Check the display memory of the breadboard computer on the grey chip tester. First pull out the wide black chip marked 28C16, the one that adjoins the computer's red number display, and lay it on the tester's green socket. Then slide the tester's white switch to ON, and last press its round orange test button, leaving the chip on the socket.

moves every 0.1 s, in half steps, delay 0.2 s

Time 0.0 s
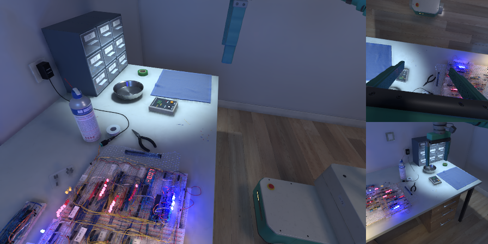C541 R530543377500600500483500401128e580493457

hold
R497502497499504498500e499490498
R492508490498510494500e500472494
R484516481494520490500e490478485
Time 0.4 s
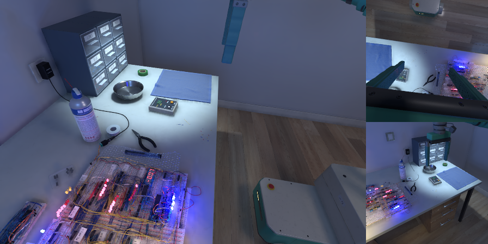C541 R530543377500600500483500402128e580493457

R474526472490528487500e477504479
R463538461488530485500
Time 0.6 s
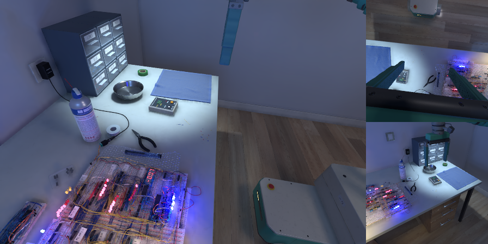C541 R529544375503600499478500403128e580491456

R455548451488532485493
R449554447488532485500
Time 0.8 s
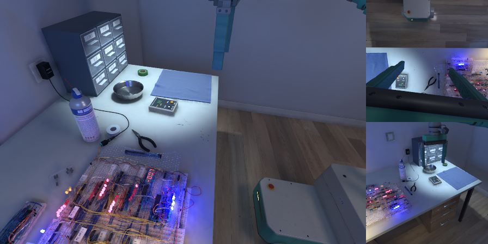C541 R525548372508599494467497406128e577490454

R446554444486532486486
R446556444485532489500
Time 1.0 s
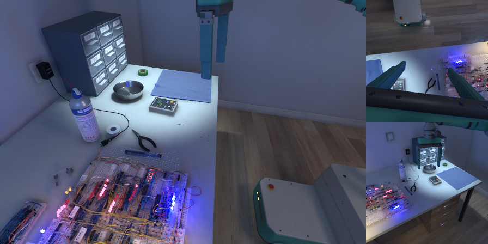C541 R520553366513598489456496411121e573495450

R446556444483532489486
R447556446482532492500
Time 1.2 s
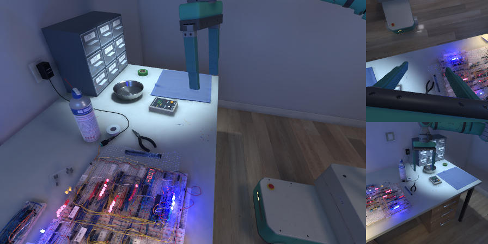C541 R515559360517597482445494417108e568500445

R447554446482534492486
R447554446482534492500
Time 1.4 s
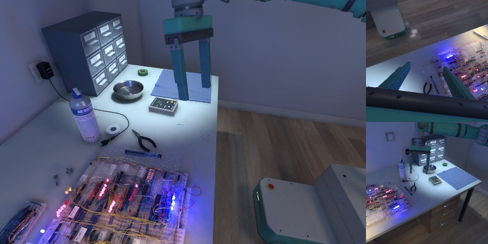C541 R509565354519595474435492424094e565506441

R444556445483532494486
R445556446481532496500
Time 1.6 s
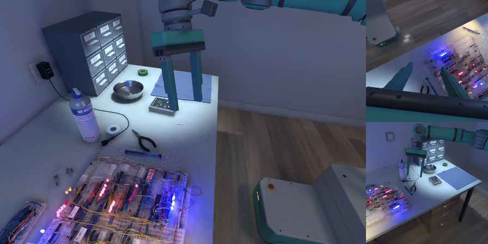C541 R503571348518592465426490434080e563512438

R447556446480532497487
R445556446480534499500
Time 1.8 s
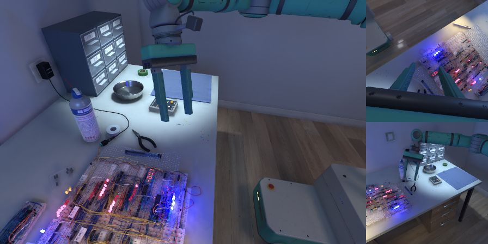C541 R497577342516589458418488444066e561517435

R444556445480534499493
R445554446479534502500
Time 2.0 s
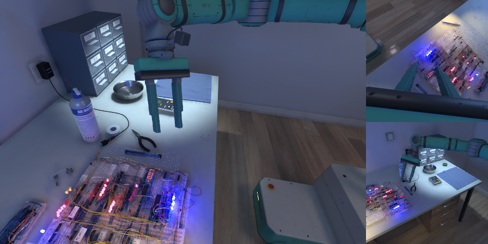C541 R491583337512586450412486455053e560524432

R446554448479532502500
R451556452480532504500
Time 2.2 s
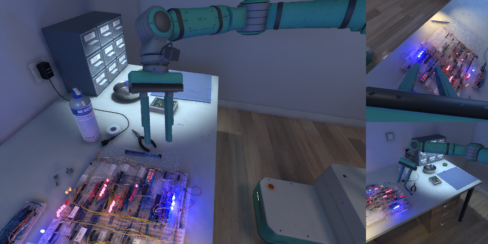C541 R485589331506582443407484467046e560530429

R457560461481534505500
R469558471483530505500
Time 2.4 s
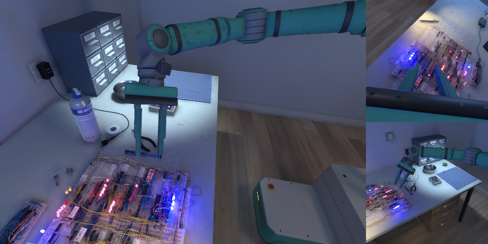C541 R480595325499577437404482480046e560536427

R480556482487522505500
R488544492491514505500
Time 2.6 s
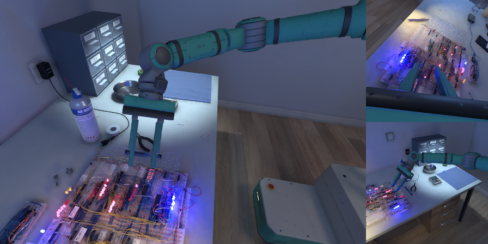C541 R476602321490573432402480493046e562543425

R495530498
R500516500
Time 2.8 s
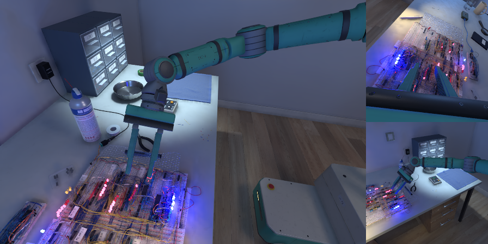C541 R474608320484570430402478500046e564549425

hold
hold
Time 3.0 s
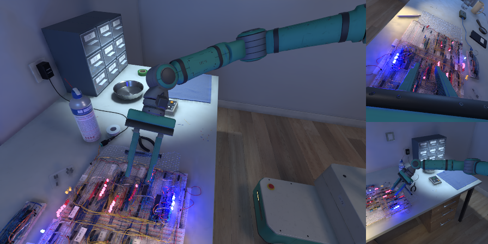C541 R474611320483569430403477502046e565552425

R500502500
R501510497
R503522497
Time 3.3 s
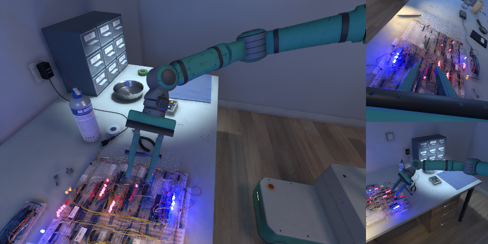C541 R474611320482569430403477502046e565552425

R505538496500502500500
R504548499
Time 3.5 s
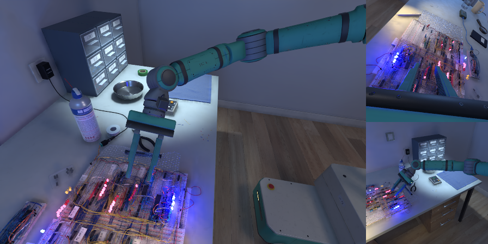C541 R474612320482569430403477502046e565553425

R502546499
R500538500
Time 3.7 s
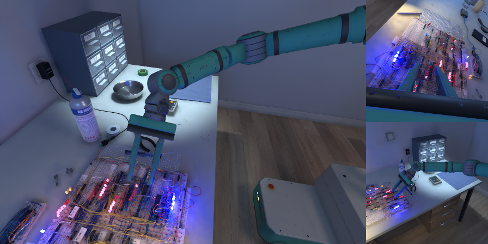C541 R474616319482569430403477502046e566555424

R500528500
R500518500
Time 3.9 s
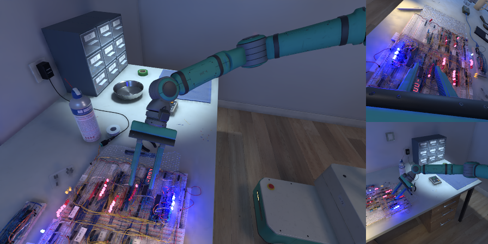C541 R475621319482569430403477503046e567557423

R500508500
hold
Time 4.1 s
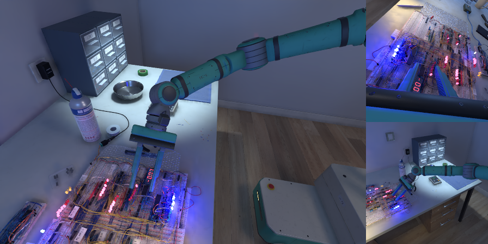C541 R475624319482569430403477503046e567559422

hold
R500504500500500500493
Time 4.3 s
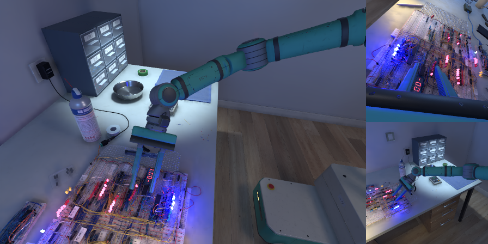C541 R475625319482569430403477503045e567559422

hold
R500504500500500500493
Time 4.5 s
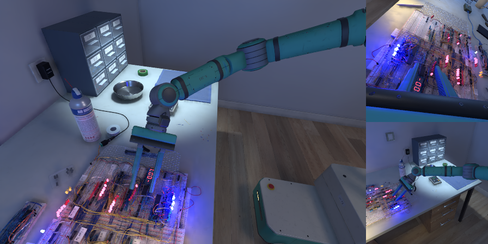C541 R475625319482569430403477503044e567559422

hold
R502504499502500499493
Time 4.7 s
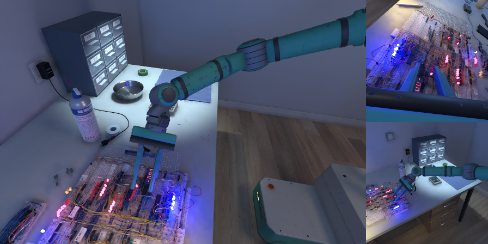C541 R475625319482568429403477503039e567560422

hold
hold
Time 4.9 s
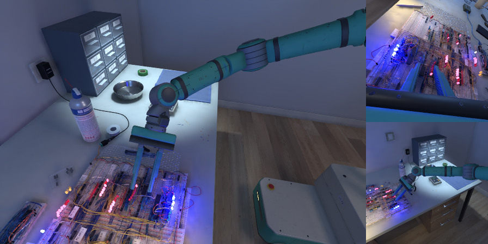C541 R474625319482568429403477504039e567560421

R503506501
hold
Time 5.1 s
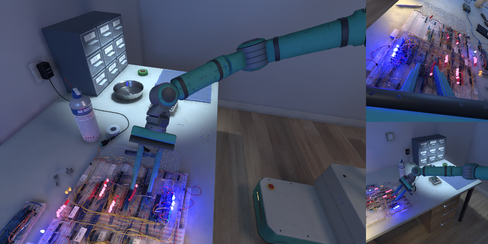C541 R474625319482569430403478504038e567559422

hold
hold
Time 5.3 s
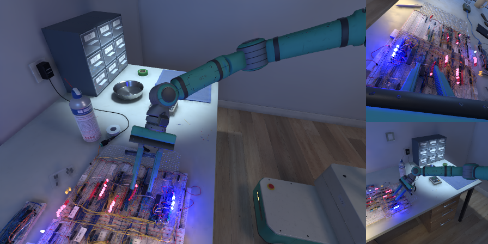C541 R474625319482568429402478504038e567559421

hold
hold
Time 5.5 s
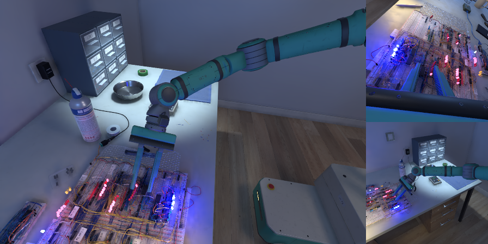C541 R474625319482568429403478503038e567559421

hold
hold
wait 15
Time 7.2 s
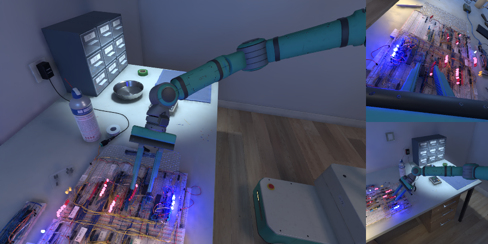C541 R475625319482569429403478503038e567559421

hold
hold
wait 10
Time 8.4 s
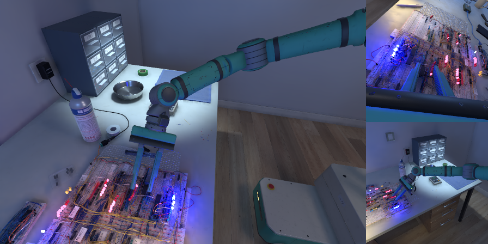C541 R475625319482569429403478503038e567559422

hold
hold
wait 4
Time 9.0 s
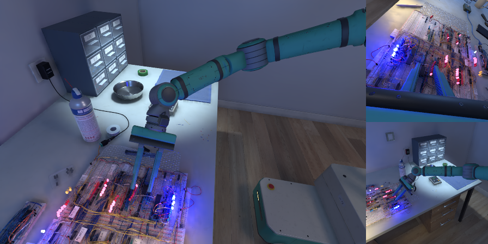C541 R475625319482569429403478503038e567559422

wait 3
R502504499500498496500
R502504499501498491500
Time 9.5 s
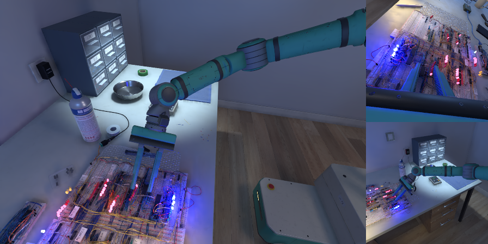C541 R475625319482569429403478503038e567559422

R500504500501500491500
R500506500500504496490
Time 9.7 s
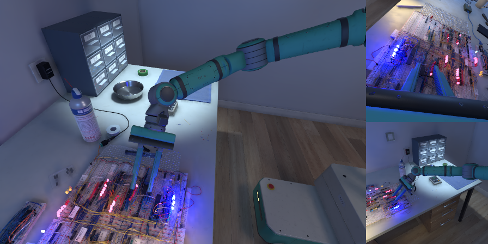C541 R475624319484569429402480503037e567559421

R501506497500510500500
R504508494499514503500
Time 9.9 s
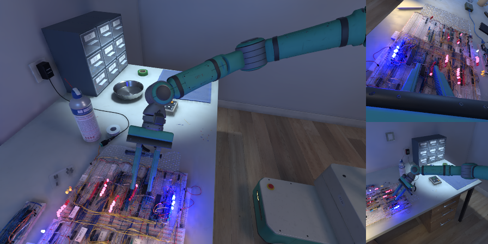C541 R474624319486569429401484503036e565558420

R502508495497514508500
R503506497497510508504
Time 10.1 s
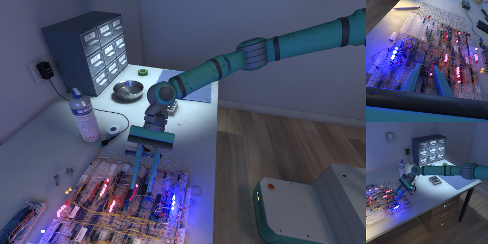C541 R474624319483569430402484509036e566558420

hold
R503506501503500503490
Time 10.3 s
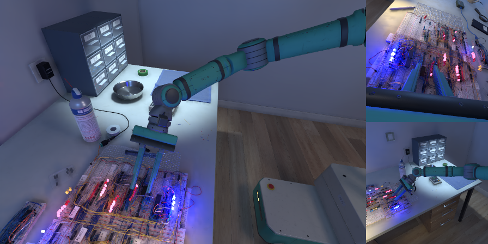C541 R474624318477567429403482515036e568560423

R504506499
R502508499503498501500
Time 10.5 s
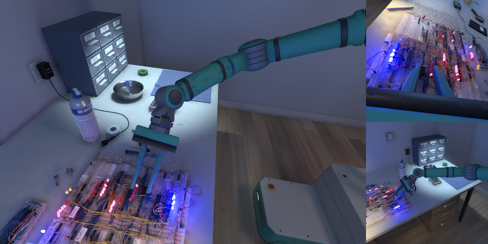C541 R474624318475566429403481516036e569561424

hold
R502508499503498501504
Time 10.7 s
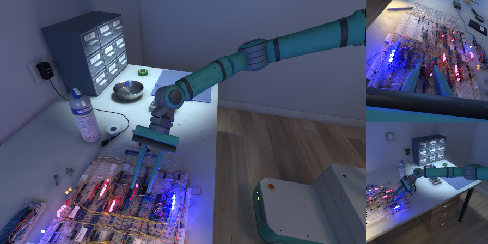C541 R474624318475566430403481516036e569560424

hold
hold
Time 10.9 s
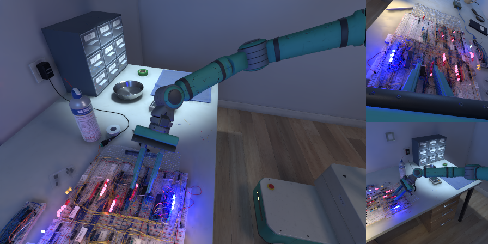C541 R474624318476566429403482516035e569560424

hold
R502506499503498501490
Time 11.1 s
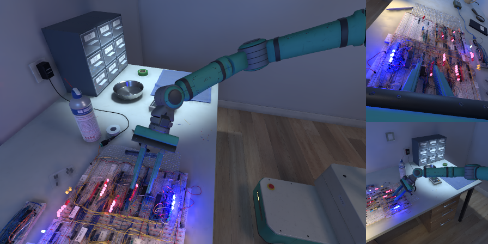C541 R474624318476567429403481516036e569560424

R502504499503498501510
R500504500503498503508
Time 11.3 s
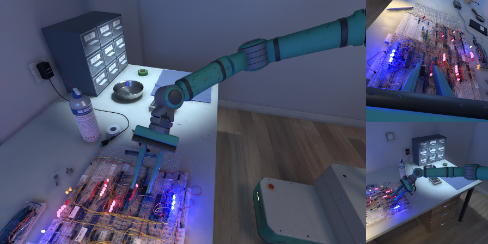C541 R474624318476567429403481516036e569560424

R501502497
R501500497
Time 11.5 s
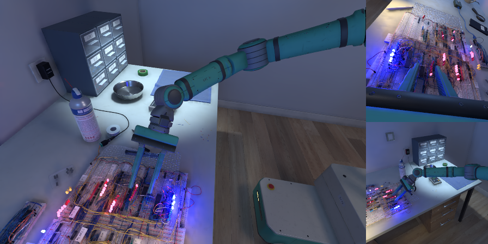C541 R474624319476567430403482516046e569560424

R499498498
R499492498
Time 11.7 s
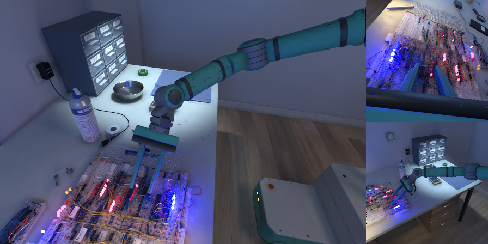C541 R474624318476567430403481515044e569560424

R499484498499500498500
R505482496502496489500
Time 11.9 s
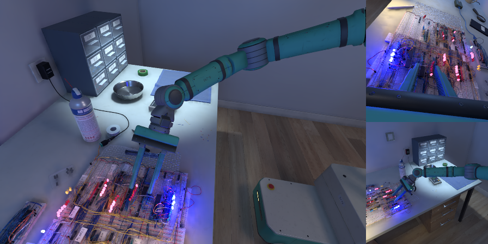C541 R474624318476567430403480515044e569560424

R509484490507494480493
R511490485508492476500
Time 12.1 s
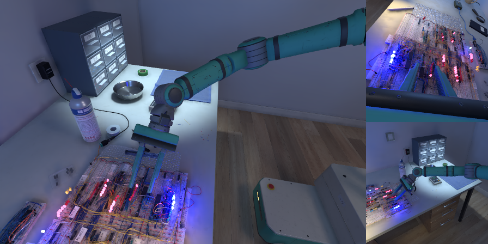C541 R474622318477568430403482515044e569559425

R509496486508494476493
R507500491504496483500
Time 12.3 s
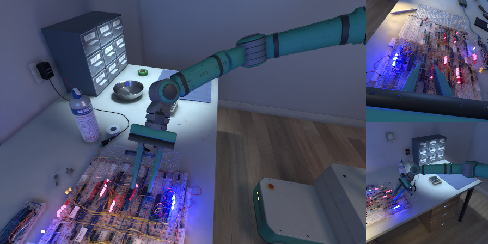C541 R476621317484571432401490512037e565556422

R503498497502498495493
hold
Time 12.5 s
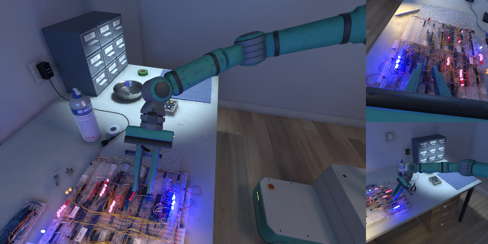C541 R477621315492574433400498510030e562553418

hold
R500508500500502500497
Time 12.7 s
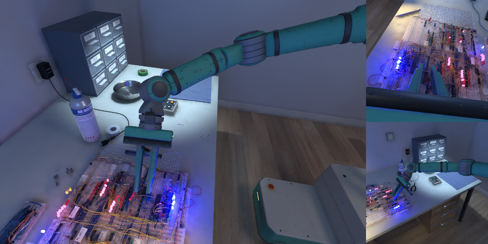C541 R477621315493574433400499509023e561552416

R499514498500504500500
R501520497500504500500
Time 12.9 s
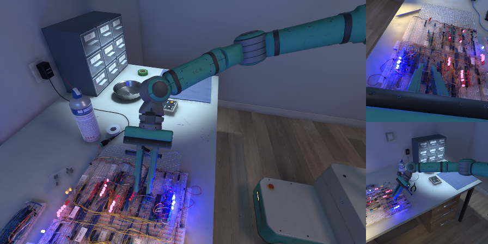C541 R477621315493574433400499509020e561552416

R499520498
R500516500
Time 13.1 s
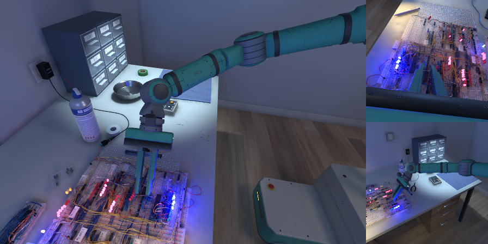C541 R477622315492574433401499511020e561552416

R500510500
hold
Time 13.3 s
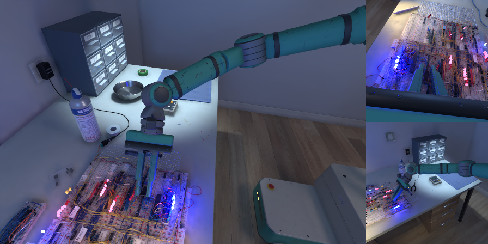C541 R477625315492574433401499511020e562554416

R500502500
R500502500500500500497
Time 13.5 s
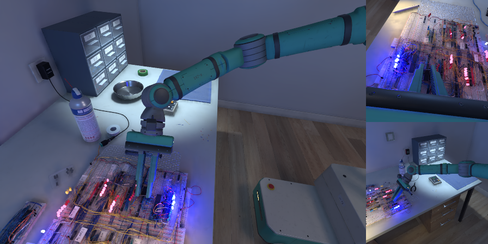C541 R477625315492574433401499511020e562554415

hold
hold
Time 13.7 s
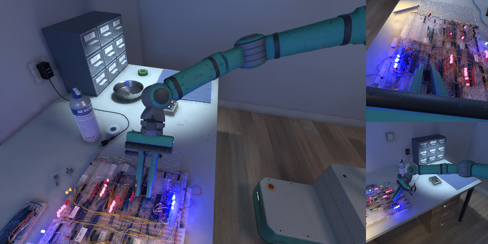C541 R477625315492574433401499511019e562554415

hold
hold
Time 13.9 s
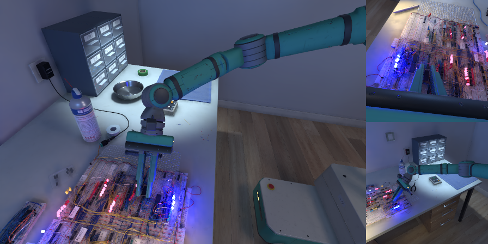C541 R477625315492574433401499511017e562554415

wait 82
R500502500502500499503
R500500500
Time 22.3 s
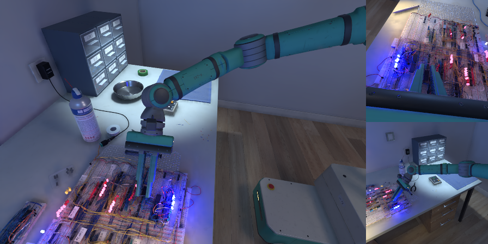C541 R477625315492574433401499511017e562554415

R500500500500500500500
R500498500
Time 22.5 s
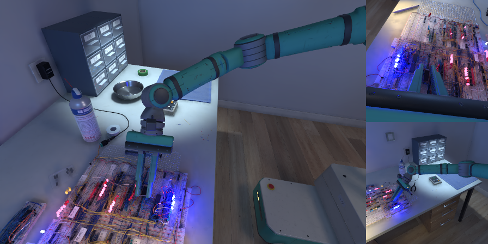C541 R477625315492574434401499511020e562554415

R500492500
R498486501
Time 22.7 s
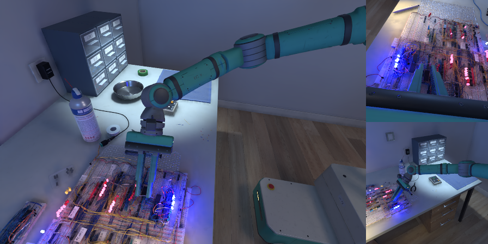C541 R477625315492574434401499511020e562554415

R496484501
R496486501
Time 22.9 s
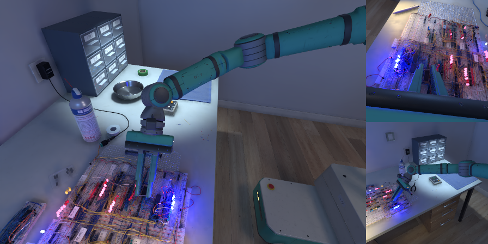C541 R477624315492574434401499511020e562554416

hold
R500498500
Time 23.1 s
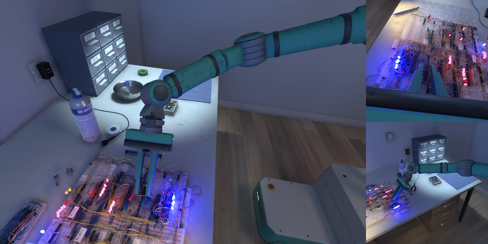C541 R476623315492574434401499511020e561553416

hold
hold
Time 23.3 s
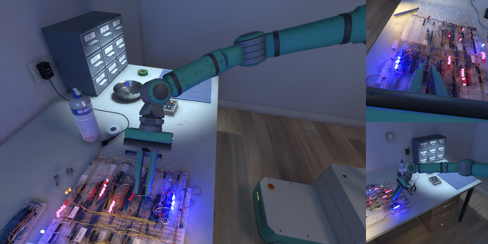C541 R476622315492574434401499511020e561552416

R500508500
R500516500
R500518500
R500514500
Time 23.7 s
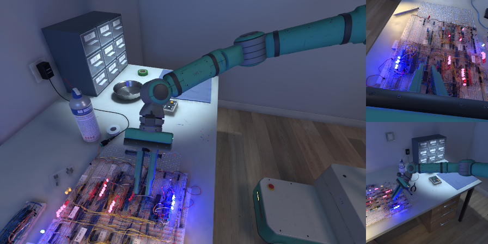C541 R476623315492574434401499511020e561553416

hold
hold
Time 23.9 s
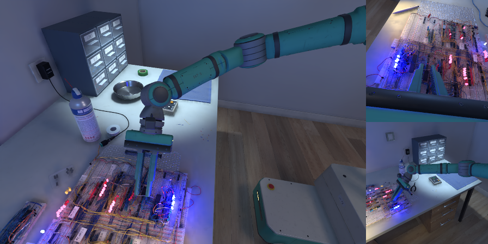C541 R476625315492574433401499511020e562554415

R500502500500500500497
R500502500500500500496
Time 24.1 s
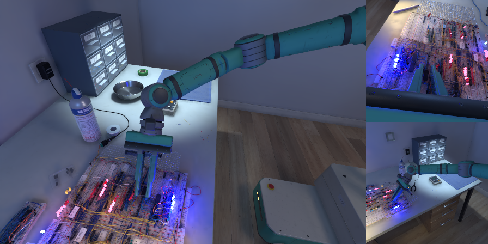C541 R476625315492574433401499511020e562554415

hold
R500502500500500500497
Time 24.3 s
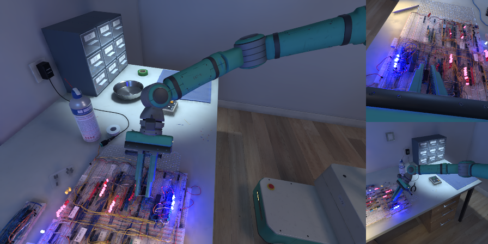C541 R476625315492574433401499511018e562554415

hold
R500502500
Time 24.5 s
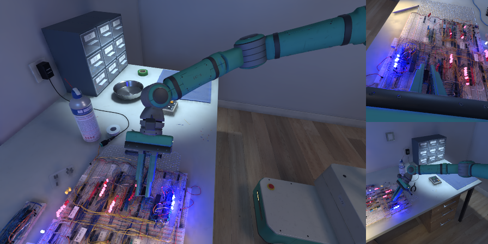C541 R477625315492574433401499511017e562554415

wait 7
R500500500
hold
R500498500
hold
R500496500
R501496502
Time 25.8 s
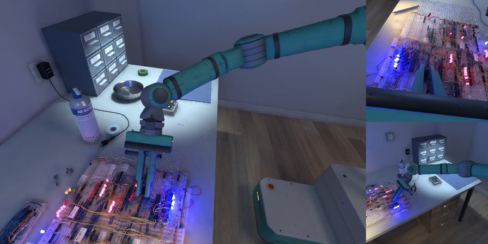C541 R476625315492574433401499511015e562554415

R499496503
R499496503
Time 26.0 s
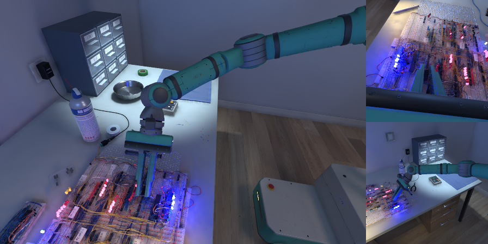C541 R477625315492574433401499511015e562554415

R500492500
R500484500
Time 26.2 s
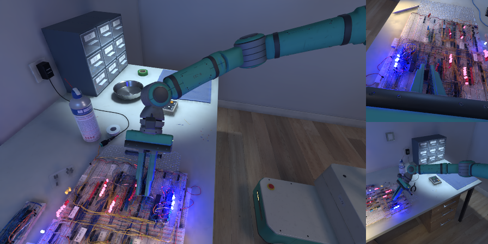C541 R476625316492574433401499511015e562554415

R500476500
R501460502
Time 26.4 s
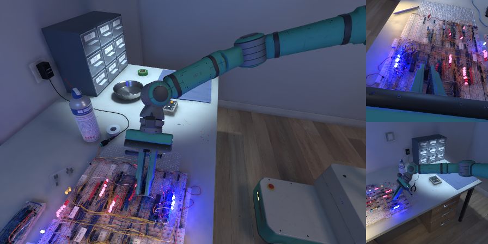C541 R477624315492574433401499511015e562554416

R501448504
R499448515500502500500
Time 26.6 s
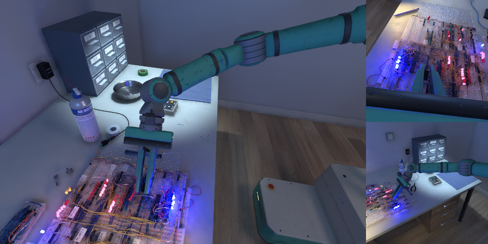C541 R476621316492574433401499511015e561552417

R498460533
R500478560500502500500
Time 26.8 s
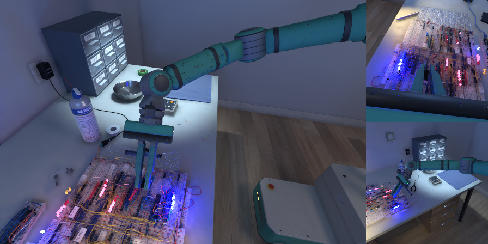C541 R477615316492574433401499512015e561550419

R500490584500504500500
R498496600
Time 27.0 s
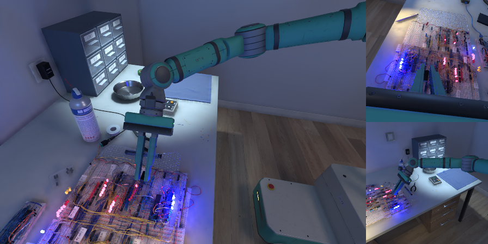C541 R476611321491574434401499512015e561547422

R499498603500504500500
R498498606
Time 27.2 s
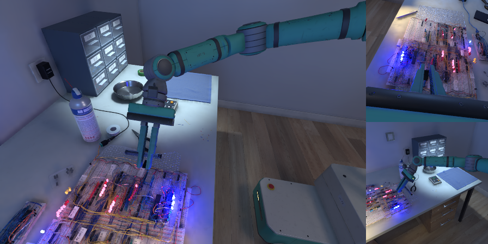C541 R476610331489574434401499514015e564547428

R498498606500504500500
R498498606499504498500
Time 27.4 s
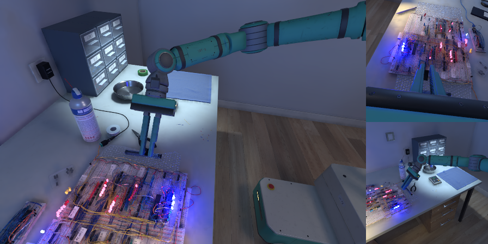C541 R476610342488574434401499516015e568547434

R498498606499504498500
R498498606502504499500
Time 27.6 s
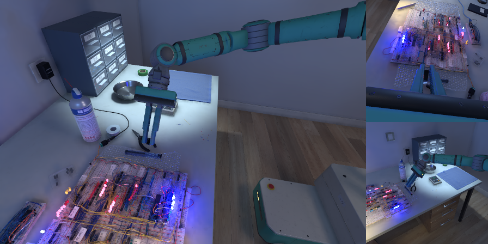C541 R476610353487574434402499517015e572547439

R498498606502504499500
R498498606500504500500
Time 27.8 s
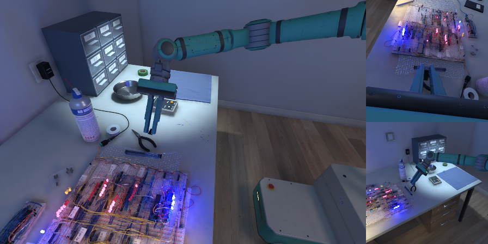C541 R476610365487574434402499519015e575547444

R498500606
R499498608500504500500
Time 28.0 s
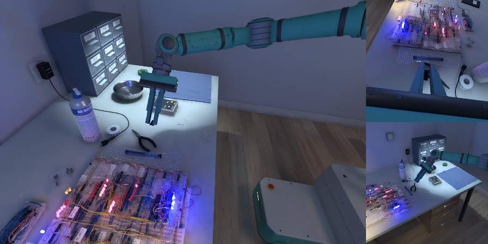C541 R476609376486574434402499520015e578547447

R498498606
R499498608502504499500
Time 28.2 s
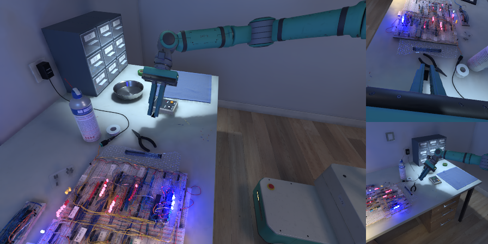C541 R476609388485574434402499521015e581547450

R498498604
R499498601
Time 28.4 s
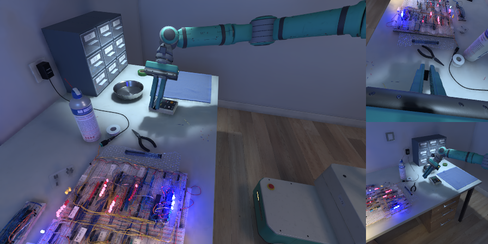C541 R476609399484574435403499523015e583546453

R498502593
R499512574
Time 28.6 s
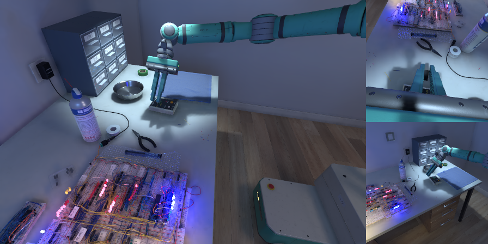C541 R475609411483574435403499524015e583544454

R498524550
R499530524
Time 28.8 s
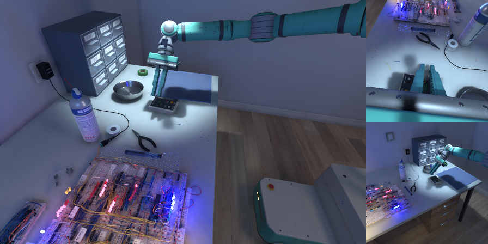C541 R475609420483574435403499524015e582543454

R499526509
R501514502
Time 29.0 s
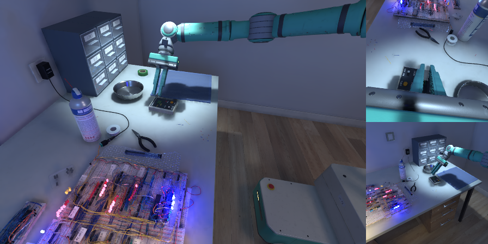C541 R475612425484574435403499523015e581543452

hold
hold
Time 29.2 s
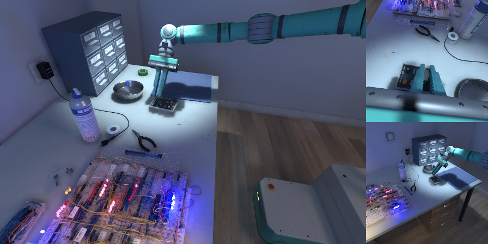C541 R475615425484574435403499523015e580544451

hold
R502508499
R504518499500502500500
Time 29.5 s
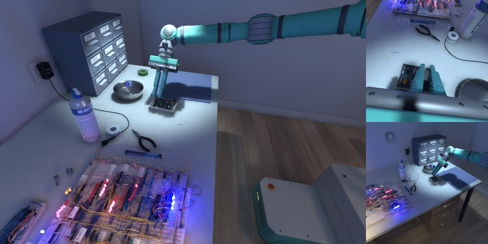C541 R475615425484574435403499523015e580544451

R506526498
R504526499
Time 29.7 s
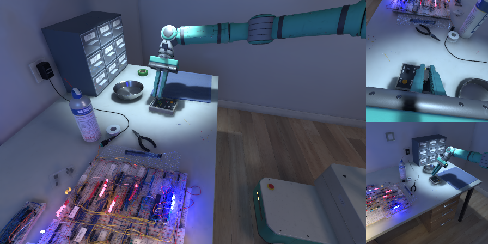C541 R476616425484574435403499524015e580544451

R502522499
R500514500
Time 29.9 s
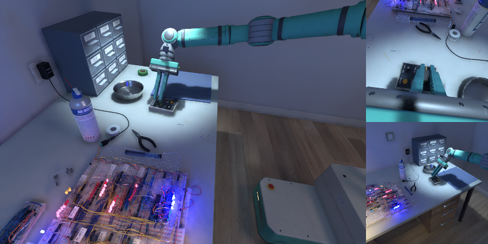C541 R476619425483574435403499524015e581546451

R500508500
hold
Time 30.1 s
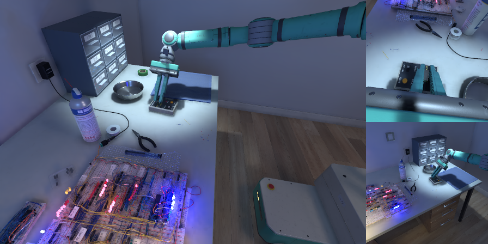C541 R476621425483574435403499524015e581547450

hold
hold
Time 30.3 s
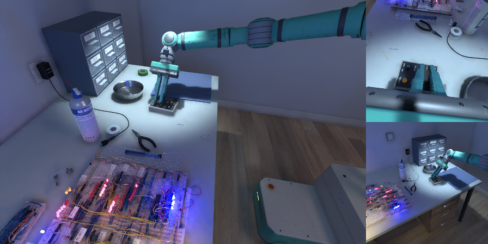C541 R476621425483574435403499524015e580547450

R499504498
hold
hold
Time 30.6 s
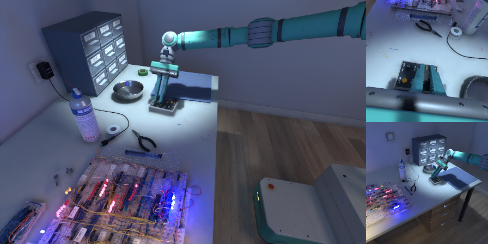C541 R476621425483574435403499524015e580547450

R502502499500500500506
hold
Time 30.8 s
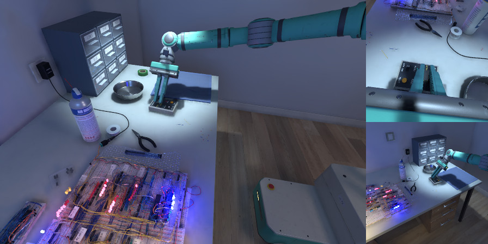C541 R476622425483574435403499524015e580547449

hold
hold
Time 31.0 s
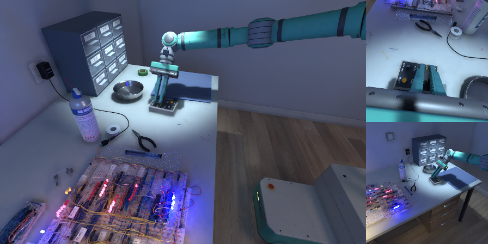C541 R476622425483574435403499524021e580547450

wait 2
R498498501
R500490500
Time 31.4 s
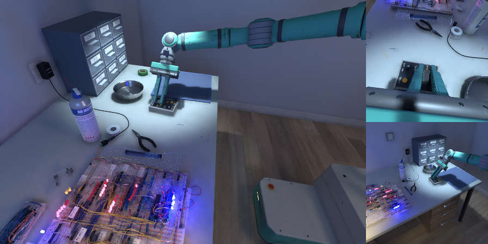C541 R476622425483574435403499524021e581548450

R501482497
R506478498
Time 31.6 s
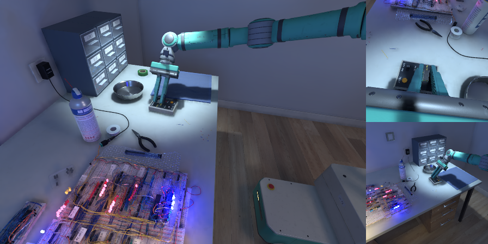C541 R476622425483574435403499524021e580548449

R513478495502500499490
R530484488509502496500
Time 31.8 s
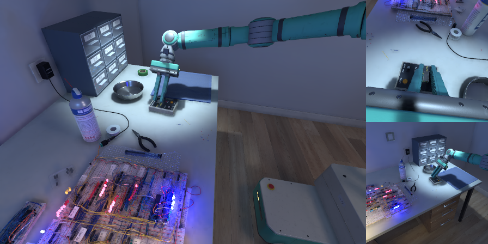C541 R476619424483574435403499524021e581547451

R543494477516502496489
R548502475519500495500
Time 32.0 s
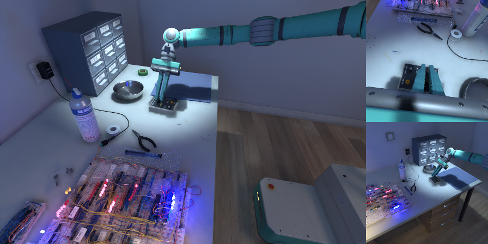C541 R478617424483575437403499525011e583546453

R545504478519500495500
R531508486521500492500
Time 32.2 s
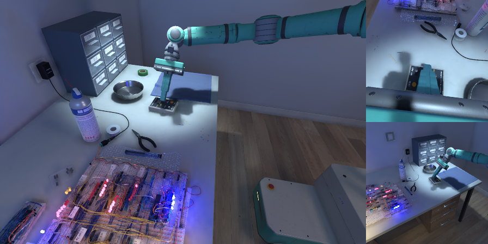C541 R483617421484580442403499525000e589546458

R516512492519500493500
R504508494511500496500
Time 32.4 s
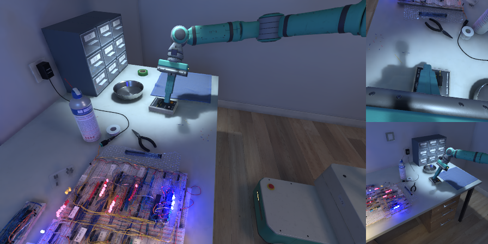C541 R488618419486584448403499525000e593544462

hold
hold
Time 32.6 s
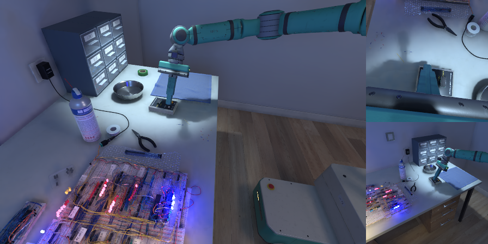C541 R489619418488588454403500525000e593542463

hold
R500510500
R500520500
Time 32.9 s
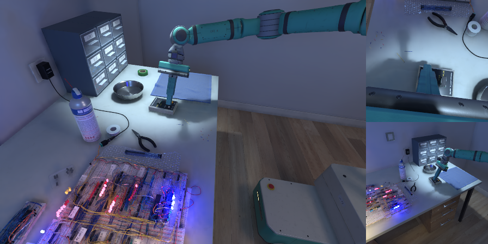C541 R489619418488588455403500526000e593541463

R500522500
R501516502
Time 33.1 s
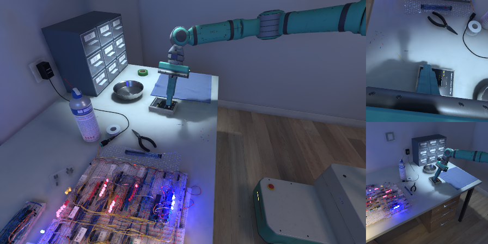C541 R489620418488588454403500526000e593542463

R502510506
R502508510
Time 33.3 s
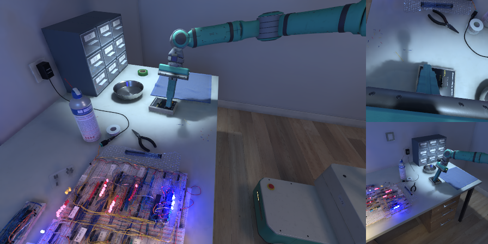C541 R489622418488588454403500525000e592543462

R503508514
R503508514
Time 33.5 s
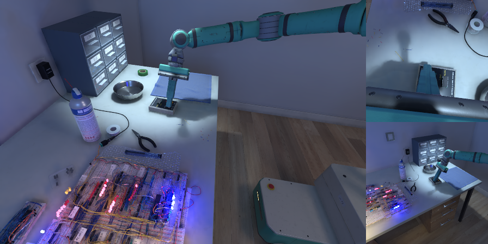C541 R489622419488588454403500525000e593543462

hold
hold
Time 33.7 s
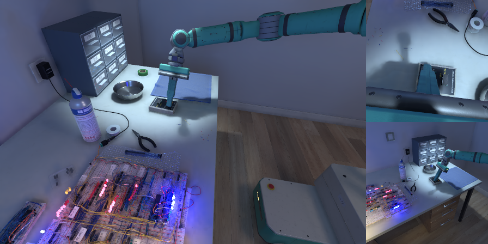C541 R489622420488588454403500525000e593543462

R501500504
R502492506
R501484508
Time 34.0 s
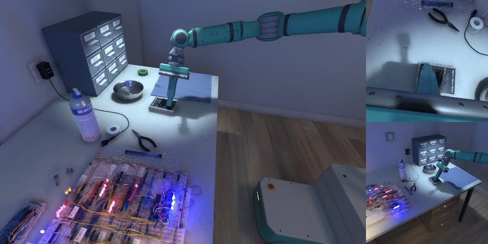C541 R490622420488588454403500525000e593543463

R502482512
R507488523
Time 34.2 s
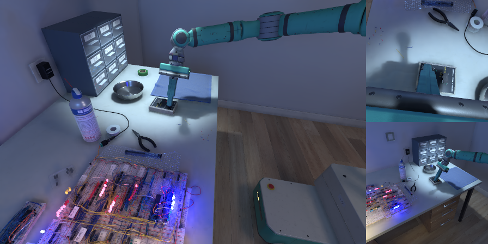C541 R490622421488588454403500525000e593543463

R509496533
R508502531
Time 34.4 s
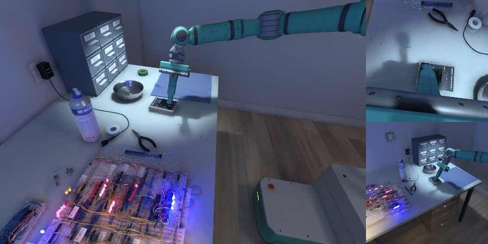C541 R490620422488588454403500526000e594542464

R506502521
R502500510
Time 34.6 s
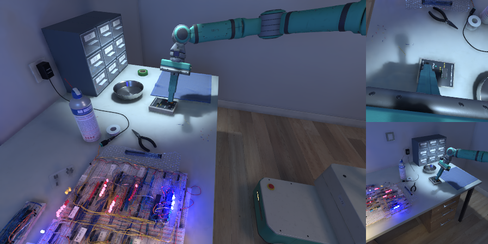C541 R491620426488588454403500526000e595541465

hold
R500500500
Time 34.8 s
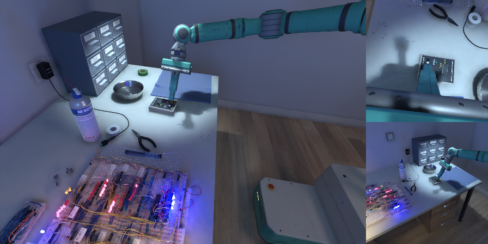C541 R492620428488588454403500525000e596541465

hold
R500502500
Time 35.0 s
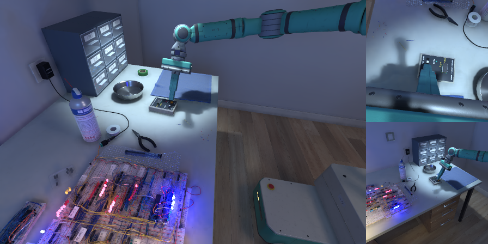C541 R492620428488588454403500525000e596541465

R500510500
R500518500
R500520500
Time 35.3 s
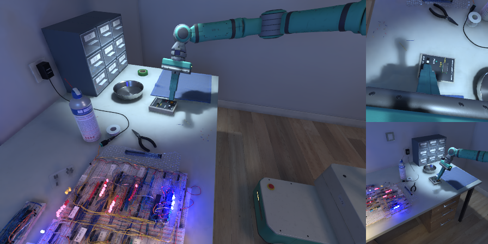C541 R492620428488588454403500526000e596541465

R500516500
R500510500
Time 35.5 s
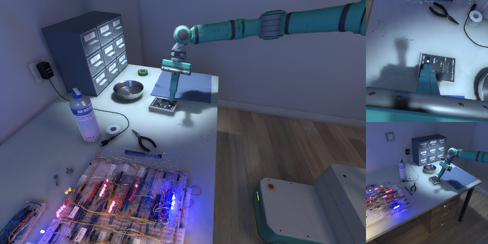C541 R492622428488588454403500526000e596542465

hold
hold
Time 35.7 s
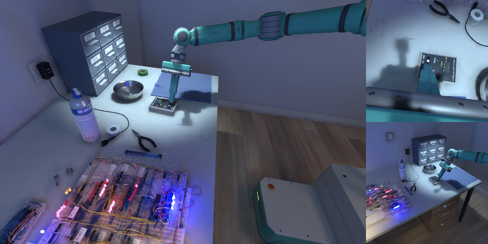C541 R492623428488588454403500525000e596543464

R500496500
R500482500
R500464500
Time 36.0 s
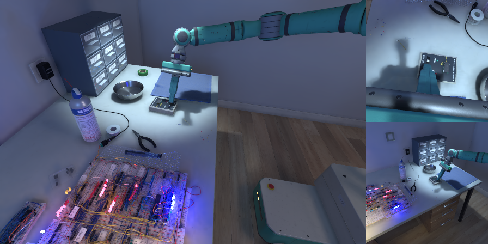C541 R492623428488588454403500525000e596543464

R500450500
R502440499
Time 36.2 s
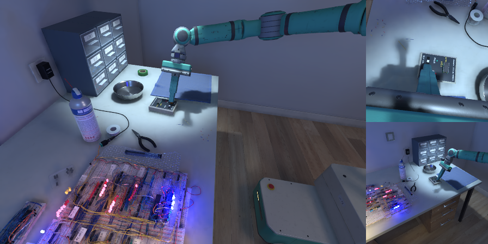C541 R492622428488588454403500525000e596542465

R503436497500500500518
R505432492
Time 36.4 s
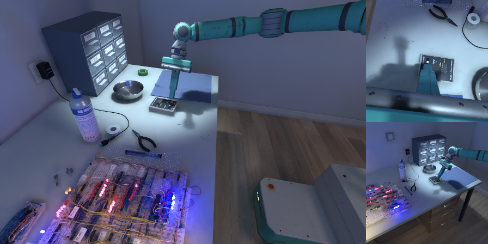C541 R492617428488588455403500526000e596540466

R507430491500500500540
R508428493
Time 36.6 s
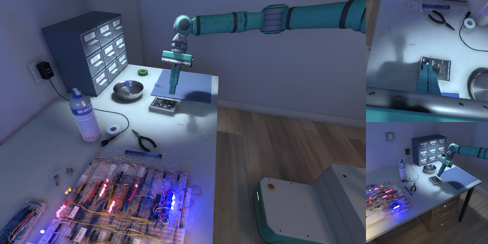C541 R492610428488588455403500526016e597536468

R508428493500500500540
R507430491499500498536
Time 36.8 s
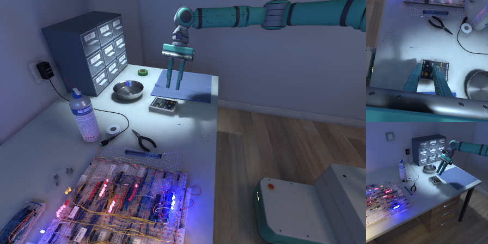C541 R493602427487588455403499526048e598532469

R505436492497500499525
R504450494
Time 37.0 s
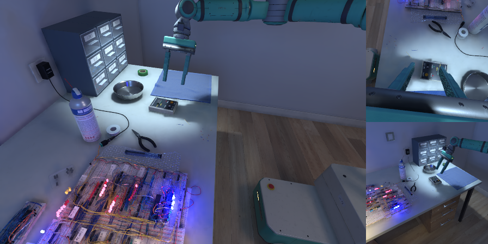C541 R494594427487589455403499526086e599528471

R503468497
R501484497
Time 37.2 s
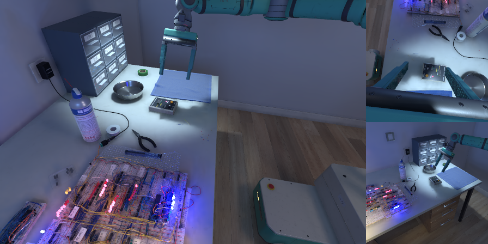C541 R494587425488588455403500526111e599525472

hold
hold
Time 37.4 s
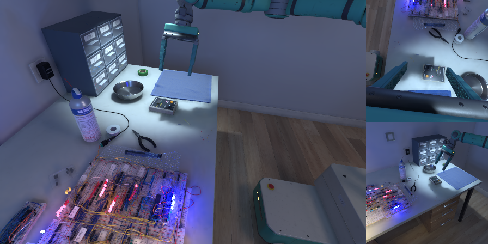C541 R495584425488588455403500526111e599523472

hold
hold
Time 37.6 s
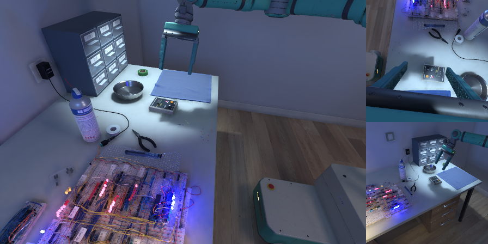C541 R495583425488588454403500526111e599522472

hold
hold
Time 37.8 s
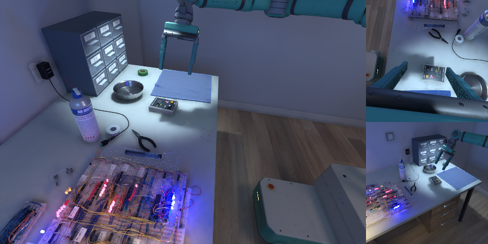C541 R495583425488588454403500526111e599522472

hold
hold
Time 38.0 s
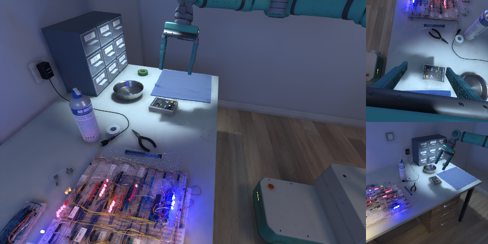C541 R495583425488588454403500526111e599522472

hold
hold
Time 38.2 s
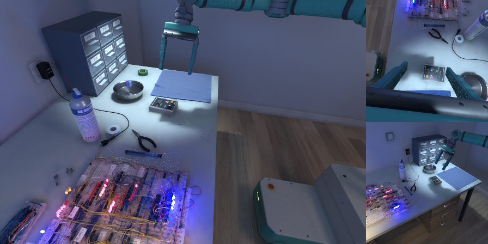C541 R495583425488588454403500526111e599522472

done
